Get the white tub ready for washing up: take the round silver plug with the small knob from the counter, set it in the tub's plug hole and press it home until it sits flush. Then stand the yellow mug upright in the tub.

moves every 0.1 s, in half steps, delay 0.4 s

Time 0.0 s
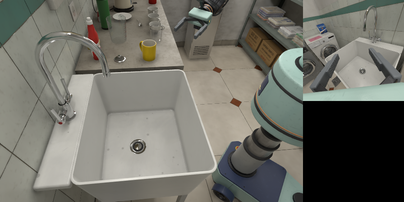C548 R535581413439521424421497562080e614486439

hold
R500504500
R500518500e500518500
R500538500e498538500
R502556500e499556502
R501566498e497564505
R502564500e499562502
R500556500e502558500
R500540500e505544495
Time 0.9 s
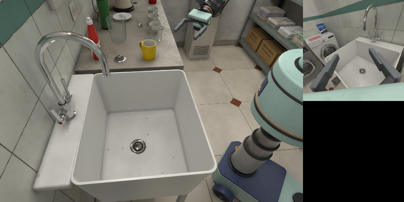C548 R535583413439521424421497562080e614488440

hold
hold
hold
hold
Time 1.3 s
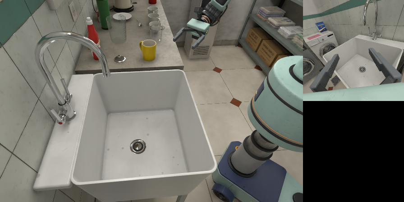C548 R535593413439521424421497562080e614498440

R484490508501506496495
R464480520504514491487
R437468537506524482500
R415466548507532478477
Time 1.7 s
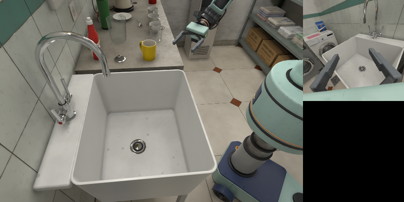C548 R535596413439521424421497562080e614501439

R398470561508538473500
R387480568509542471482
R381494574509544469500
R379510574511544468495
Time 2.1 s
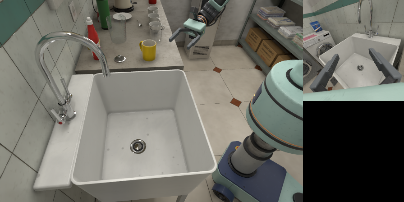C548 R529593416435526429426500567076e615499437

R381524574511544468500
R386538572511546468500
R396546568511546468500
R403552566511546468496
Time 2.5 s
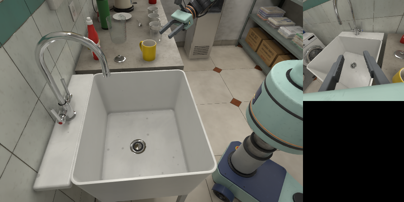C548 R512590426427540445442507581044e612495431

R409560563511546468500
R411568562511546468500
R411576562511546468500
R411584564511544468497
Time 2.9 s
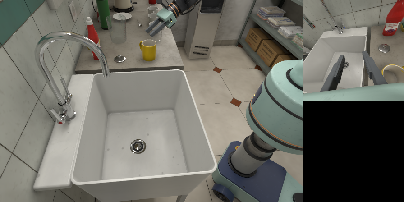C548 R495596437424555464464511593040e604499427

R409590564511544468500
R409596564511544470500
R413598562511542470500
R417596556512540472500
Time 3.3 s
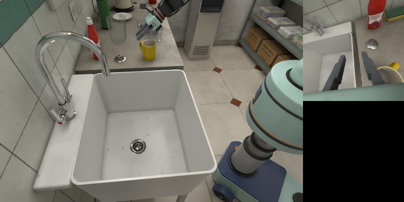C548 R481606447429569484489511599036e592506421

R433582544511532477500
R448566530508524483497
R469542516506516490500
hold
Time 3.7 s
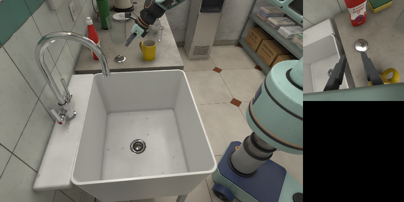C548 R467621457440580502512506599036e575524410

hold
hold
hold
hold
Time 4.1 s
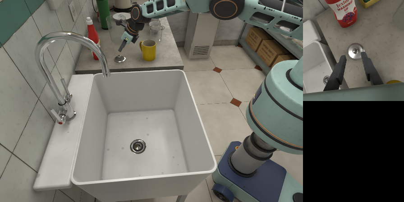C548 R459630462448585513526501597036e565546405

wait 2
R493520504
R483540506
R478558510
R477566508
R481562505
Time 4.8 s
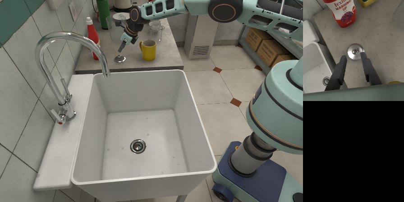C548 R459631462449585514527500596033e564548405

R484556504
R488540503500500500500
hold
R498508499
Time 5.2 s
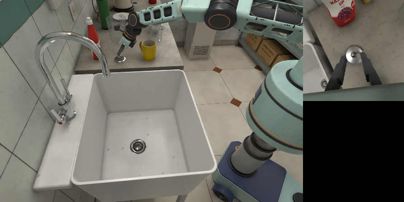C548 R456637463449585514527500596033e564558408

hold
hold
R500502500500500500490
R500502500500500500490
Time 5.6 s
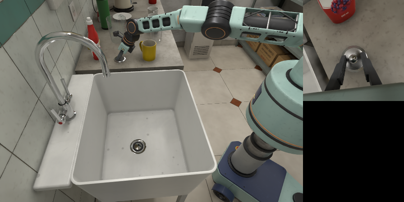C548 R454645464449585514527500596033e564568411

R500502500500500500490
hold
R502500500500500500471
hold
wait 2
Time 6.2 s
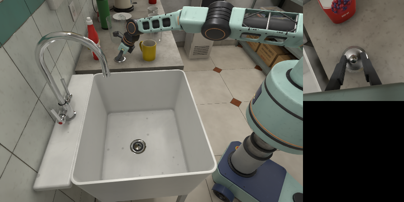C548 R454646464449585514526500596029e564569411

R500496500
R501476496
R507454486
R517432461500496500500
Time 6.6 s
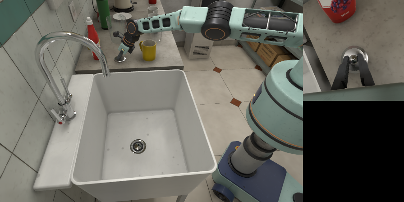C548 R454646464449585514526500596019e564569411

R532422432500490498500
R547440399501482498500
R559462376501478496500e514356418
R565486359501474496500e522370424
R568496355499474496500e527386437
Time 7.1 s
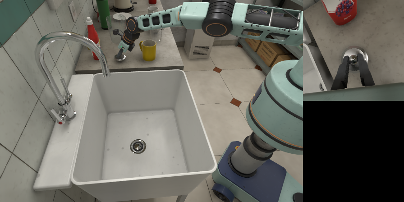C548 R454642463449585514526500596019e563562408

R570502352499472496500
R570506354499472496500
R568516355499470496500
R567528357499470496500
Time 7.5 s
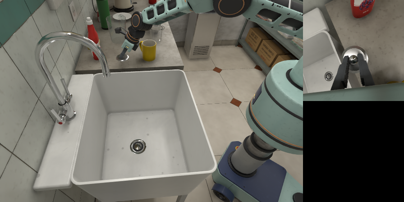C548 R462633445448585509516499599019e565539396

R564544364499470496500
R561560369501470496500
R558578378501476498500
R554592387500480498500
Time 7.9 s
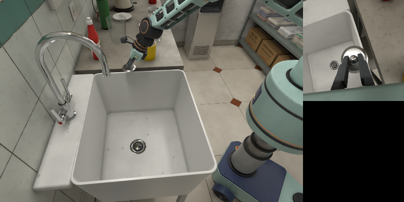C548 R472634423449586501502500600019e570524390

R548608399500484498500
R543616411500486498500
R537624420500488498500
R534628429498490500500
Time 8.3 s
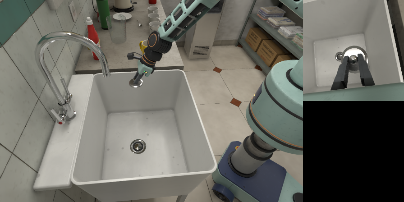C548 R482643403451587494486499599019e572519391

R527632437498490500500
R526634440498490500500
R524636442498490500500
R526638442500490500500
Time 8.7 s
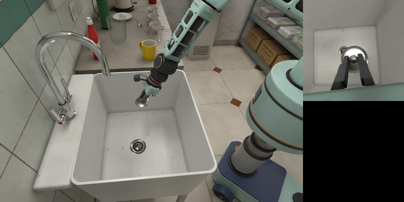C548 R489661388453588490478499598019e570529403

R526634448500490500500
R523626451500492500500
R521604460500492500500
R517578469
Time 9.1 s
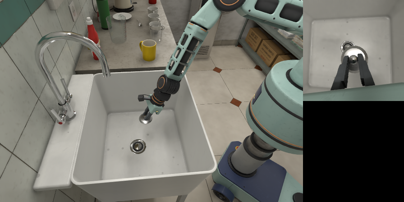C548 R493681378454588487473500596019e567551414

R512548481
hold
hold
hold
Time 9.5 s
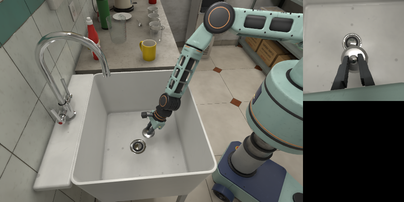C548 R497701371455588485469500595019e565571415

hold
R483510496
R461520491
R434536486
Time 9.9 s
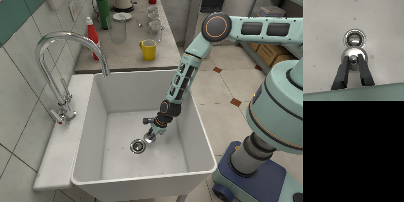C548 R498707368455588484467500594019e566577414

R421546483
R425548482
R438544485
R460542488
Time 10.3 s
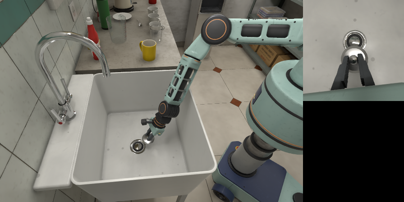C548 R495709368455588484467500594019e565578412

R476540494
R487538497
R494534500
R498532500
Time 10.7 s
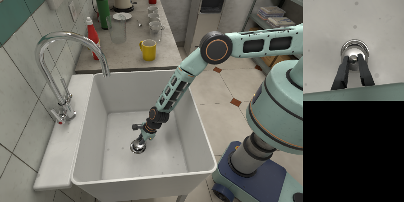C548 R484717365455588484467500594019e561584393

R500526498
R500520500
hold
hold
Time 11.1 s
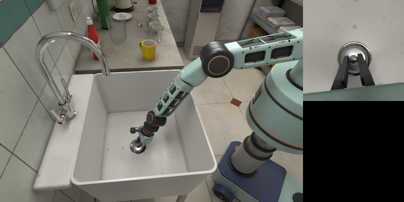C548 R482723365455588484467500594019e562591384

hold
hold
R504508501
R504500501500500500515
R504498499
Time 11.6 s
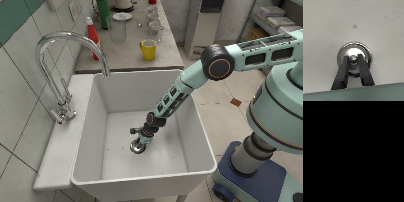C548 R481724364454587484467500594019e562594383

hold
hold
R504504499
hold
R504500501
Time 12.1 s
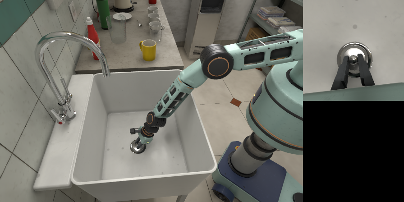C548 R481724365454587484467500594021e562594385

R514484505
R525462510500502498500
R535424522e498418596
R537392532500504498500e500394605
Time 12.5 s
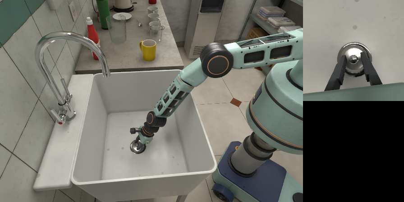C548 R482723365454587484467500594034e562593385

R532374545500504498500e506372596
R527364559500508498500
R522362569501508498500
R519362574501510498500
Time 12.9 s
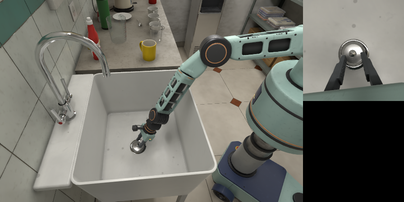C548 R485717367454588485468500595034e562588393

R517362574501510496500
R517362576499512496500
R517360576499512496500
R517360576499512496500
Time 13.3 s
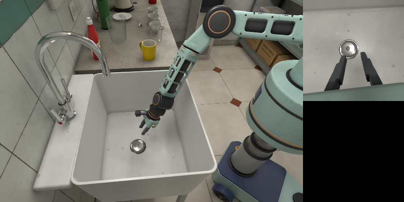C548 R489700374454588486471500596034e563568408

R515360577501512496500
R515360577501512496500
R515360577501512496500
R514358581500512498500
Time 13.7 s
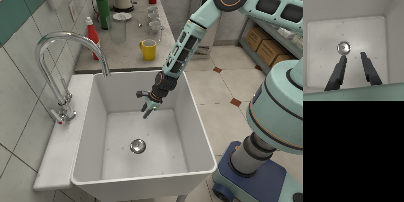C548 R492676387455589489477501597034e567546411

R513362583500514498500
R515366589500514498500
R513374598501514496500
R513382606501514496500
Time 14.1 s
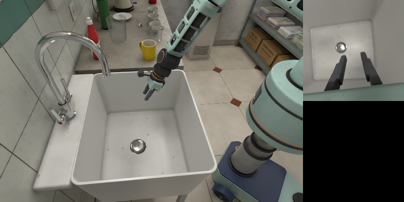C548 R494655398456590492483501599034e571524401

R512394619500518494500
R510408628500524494500
R508426638500530492500
R506442645500534492500
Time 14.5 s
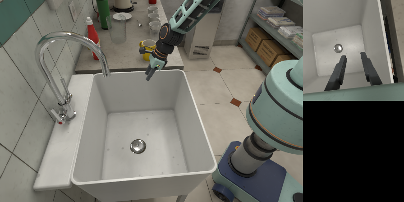C548 R496635412457590495490501599034e578510391

R505462649502534491500
R502478644502534491500
R502494621502528491500
R499500593500522494500
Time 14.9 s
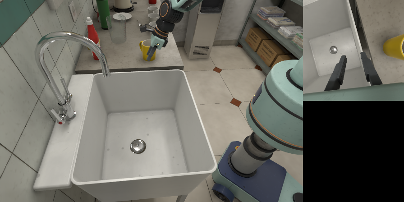C548 R497621432459591500502501600034e581506389

R500502558
hold
hold
hold
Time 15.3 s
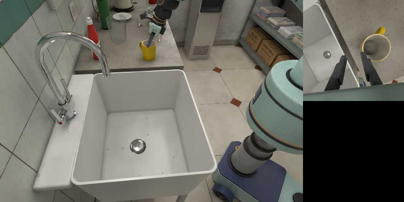C548 R497618453464593507519500598034e578511393

hold
R499516502
R497532503
R492548502
R490554502
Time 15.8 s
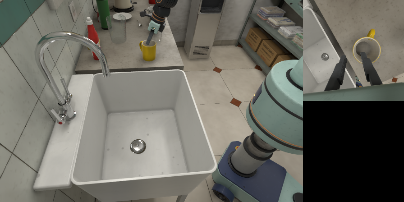C548 R497618458466594508523500597034e576514396

R488556503
R490558502
R490554502
R492550502
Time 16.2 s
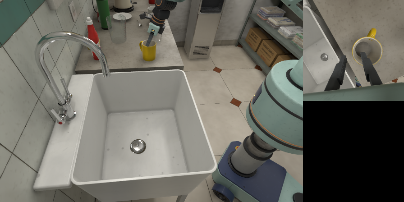C548 R497622459466594508523500597034e575516397

R494532501500502502500
R496518501
hold
R500502500500500500500
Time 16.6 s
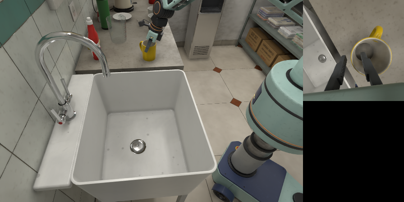C548 R495631459466594508523500597034e572522399

hold
hold
R502498500500500500466
hold
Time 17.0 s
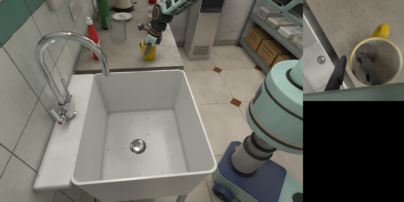C548 R494635459465593508524500597034e571525400

hold
hold
hold
hold
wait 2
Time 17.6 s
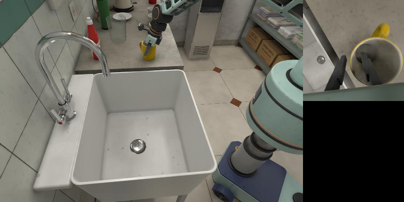C548 R494635459466594508524500597034e571525400

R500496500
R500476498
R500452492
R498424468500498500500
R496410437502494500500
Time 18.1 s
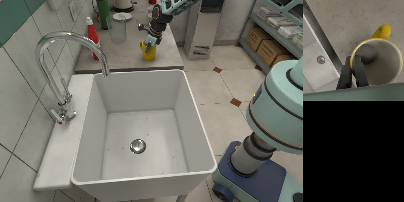C548 R494635459466594509524500597007e571525400

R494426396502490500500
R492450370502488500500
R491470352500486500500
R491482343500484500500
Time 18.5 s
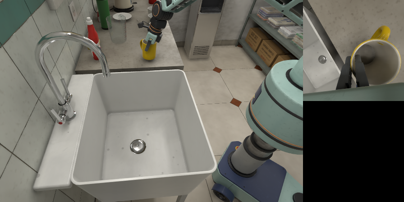C548 R494630458465593508524500597010e572522399

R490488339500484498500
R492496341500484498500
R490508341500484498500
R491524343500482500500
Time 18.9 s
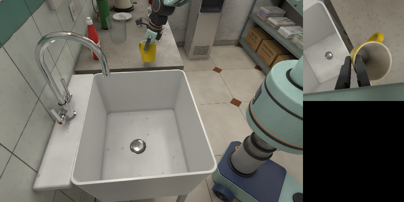C548 R493621441465593507518500598011e576513387

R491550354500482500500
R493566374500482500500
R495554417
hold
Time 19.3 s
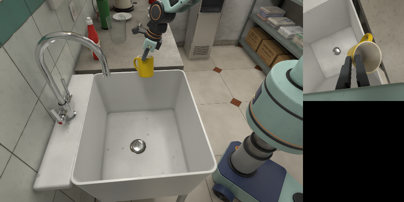C548 R491620416465594503510500600007e578509374

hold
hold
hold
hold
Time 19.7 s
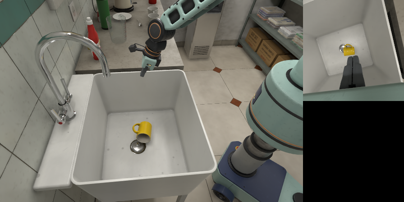C548 R490628396465594500501500600000e577511366

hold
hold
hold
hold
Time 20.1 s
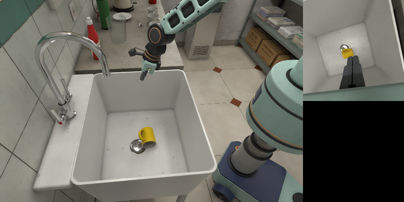C548 R490630394465594500500500600000e577512366

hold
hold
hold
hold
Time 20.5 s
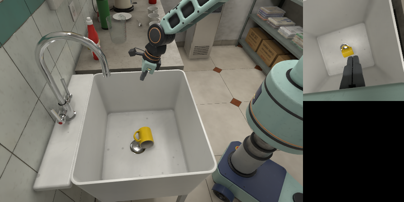C548 R490630394465594500500500600000e577512366

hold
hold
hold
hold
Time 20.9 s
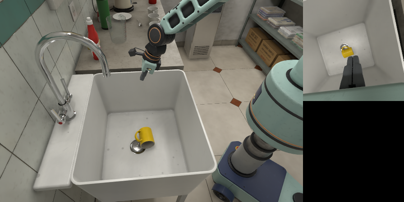C548 R490630394465594500500500600000e577512366

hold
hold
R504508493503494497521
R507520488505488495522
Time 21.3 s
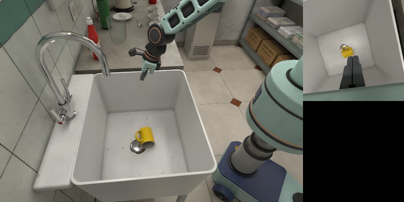C548 R490630394465594500500500600000e577512366

R512536476510478489500
R517548469513470486524
R519558462516464481500
R523566459518460481500
R524570457517456479500
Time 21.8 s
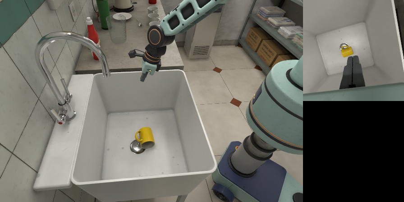C548 R490631393467594500496499600004e577512365

R524570457517456479504
R524568457517456479500
R525568459519456479500
R523568459519456479500
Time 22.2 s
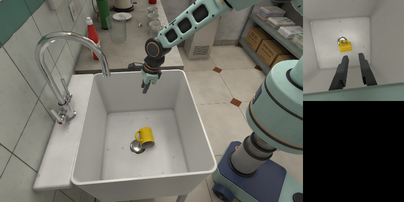C548 R493640387475597503477492597024e574518361

R523568459519456479503
R522568457517456479500
R523568459517458479500
R523568459518458481500
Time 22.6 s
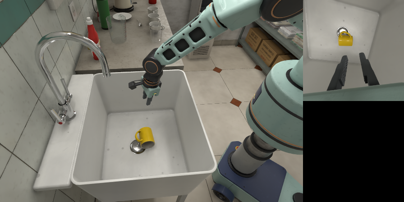C548 R497651381485599507454487588028e571526354

R522568464518456481504
R520566464519456479500
R518564466519456479500
R517562469519456479500
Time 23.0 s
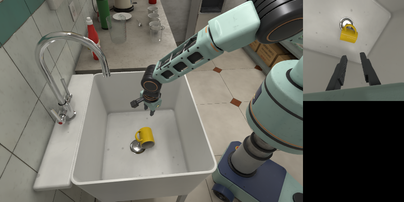C548 R500662375494599514433485573031e570536347

R518560473517456479503
R516560475517456479500
R515558478517456479500
R513558478518456481500
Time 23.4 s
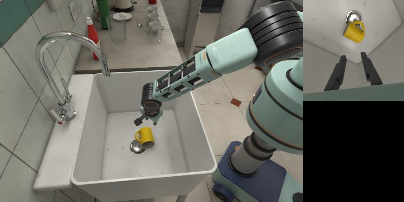C548 R503672369500597524417487554035e569547340

R511558479518456481500
R512568481520458480500
R511578479519456479503
R510586483519458479500
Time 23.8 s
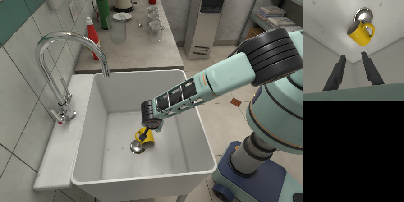C548 R506681365505594533405493532038e570558334

R507586486517456479500
R506582492518458481500
R503574497516460481500
R502562501513468486500
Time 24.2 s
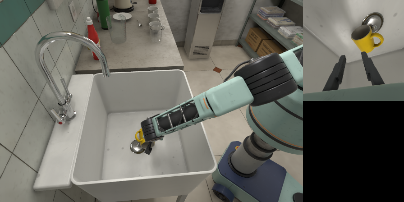C548 R507692362506590544400502509038e571570330

R501546504510476489500
R499528502507484494500
hold
R500504500
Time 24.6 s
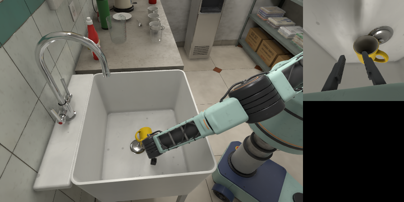C548 R508705361504585553402513487041e573587330

hold
hold
hold
R499508513
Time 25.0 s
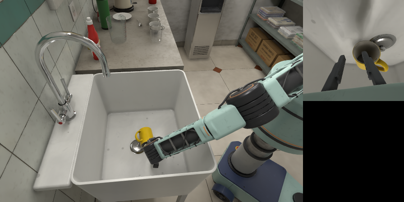C548 R508709361503582557404517479041e575595331

R498520525502500500500
R498530540
R497534544504500501500
R498534542
R499534535
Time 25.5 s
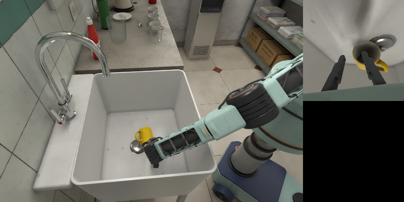C548 R508710362502582557404517479041e575595331

R499534529
R500530525
R501522518
hold
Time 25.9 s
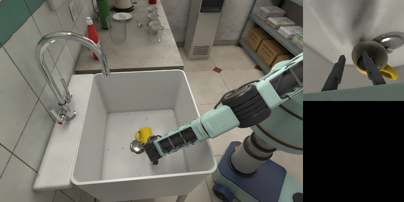C548 R507715368502581558404517479041e574600335

hold
R502502501500500500460
hold
R502500500
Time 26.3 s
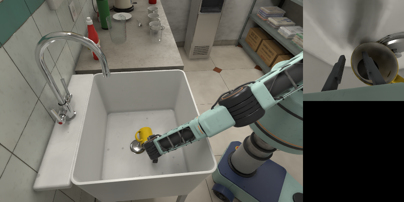C548 R507720372502581558404517479041e574605339

hold
hold
hold
hold
hold
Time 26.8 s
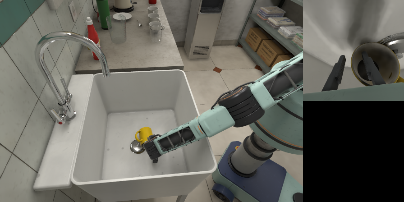C548 R508720372502581558404517479033e574606340

R501482498496502499500
R502466493489502499500
R501448487485504500500
R501442479484502500500
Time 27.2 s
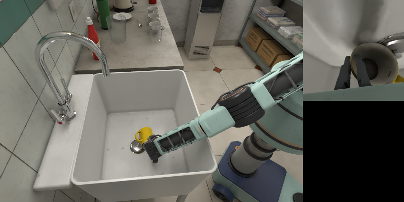C548 R507720372502581559404517479011e575606339

R500446475479504499500
R501454471475504498500
R500464467467506498500
R500468461458508498500
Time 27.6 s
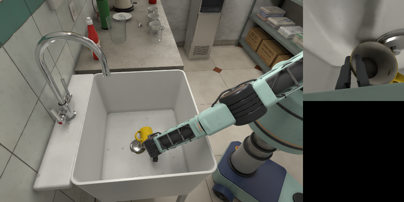C548 R508717371503583555404517479010e573600338

R499470455454508499500
R499472449451508500500
R498472445450508498500
R498474443450508498500
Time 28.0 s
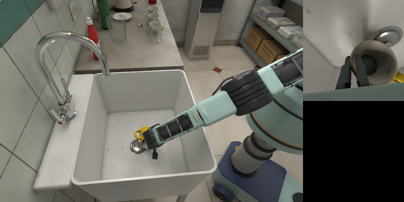C548 R508710367505590544403515479009e569587337

R497478441448510499500
R497482441448510499500
R495484441448510499500
R496488445448510499500
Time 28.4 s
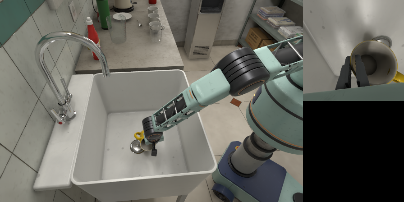C548 R508706360507598520403511480009e564574346

R496490452448508499500
R497492455448510499500
R498494459448510499500
R498494461448510499500
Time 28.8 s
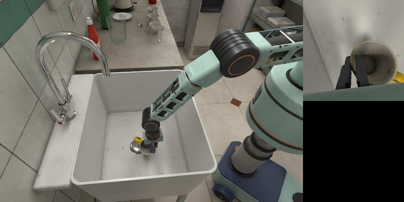C548 R508703352508600496402508482009e561569360

R497494464448508499500
R495494464448510499500
R497494464448510499500
R497494464448510499500
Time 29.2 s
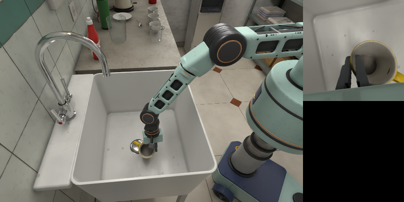C548 R507702343509594466401504485009e559571375

R497496466450508498500
R496496468454508499500
R496498474461508500500
R497498482471506499500
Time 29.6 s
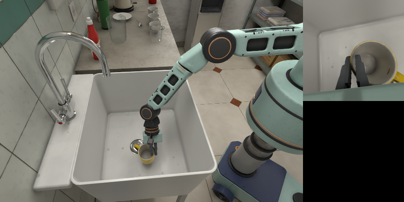C548 R507702337508581442401502489009e560580389

R499498490482504501500
hold
hold
hold
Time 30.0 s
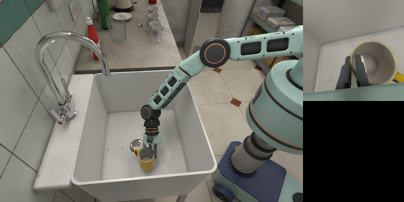C548 R506701332506564423400501493009e563592396

hold
R500504500507500502500
R501512498514500505500
R501520498523500509500
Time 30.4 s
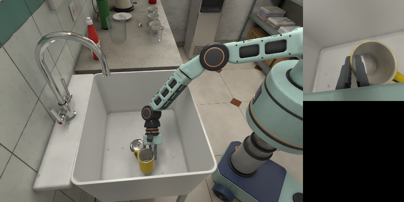C548 R506701331505558418400500495009e565597398

R503526497527500510500
R501524498525500510500
R501522498520500507500
R500520500
R500520500
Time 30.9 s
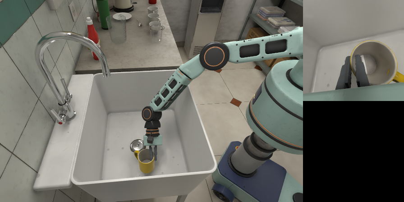C548 R506703331504562422400499495009e564595397

hold
R500508500
R500504500500500502500
hold
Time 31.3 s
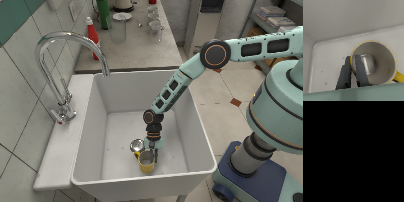C548 R506707330501570429400496494009e563592394

hold
hold
R500506500500500502525
hold
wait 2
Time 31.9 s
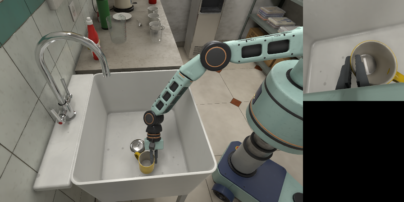C548 R506708330501571430400495494009e563593393

R502504500500500500500
R500498500
R501490506
R500474515
R500454525
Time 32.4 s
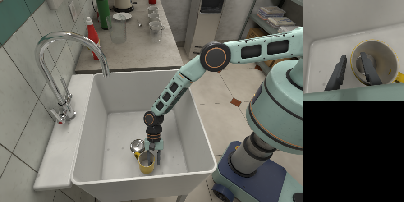C548 R506709330500572430400495494034e563593393

R498438533
R501428535502502500503
R500420533506508499500
R499408529511516495508
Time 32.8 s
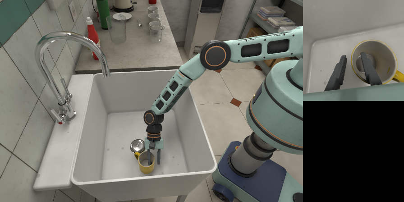C548 R506707331500572430400495494034e563592393

R496396526517526494500
R496384524523532492512
R496376524525536492500
R495372522527538491506
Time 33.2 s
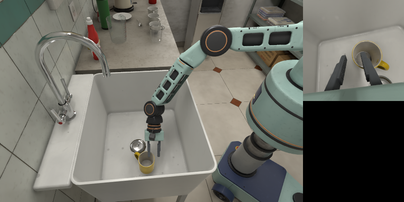C548 R506697336499573431400495496034e562581399

R496372524527540491500
R498374523525538492504
R497380521525536492500
R499396519521532493500
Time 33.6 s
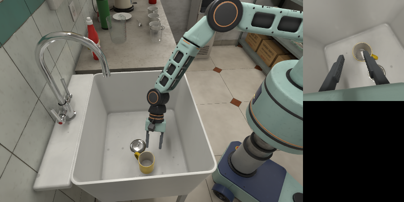C548 R505679340491580441401499513051e562558400

R498418515517526494500
R499444511511518495500
R500468506
R500484502504504499503
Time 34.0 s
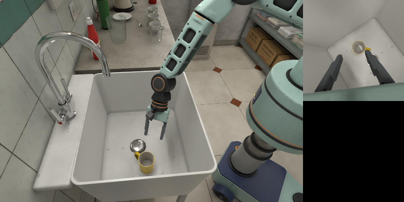C548 R505660344484588454405500533057e566533391

hold
hold
hold
R500500500
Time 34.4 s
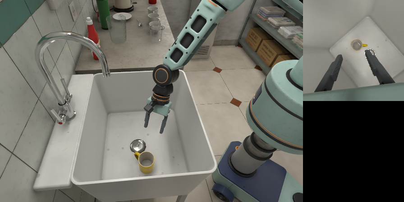C548 R505651345482590461409500542057e570522382

hold
hold
hold
hold
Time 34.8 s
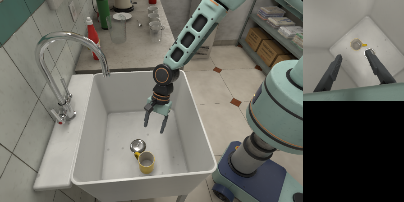C548 R505651345482591462409499542060e571521381

hold
hold
hold
hold
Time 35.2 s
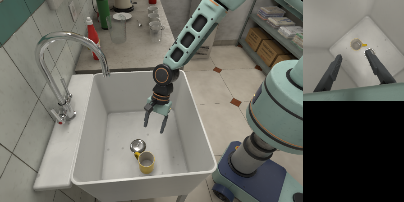C548 R504651346482591462409499542060e571521381

hold
hold
hold
hold
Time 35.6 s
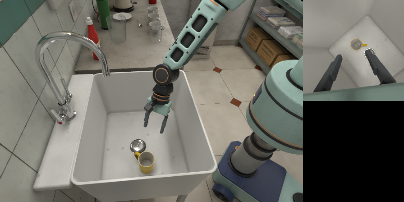C548 R504651346482591462409499542060e571521381

done
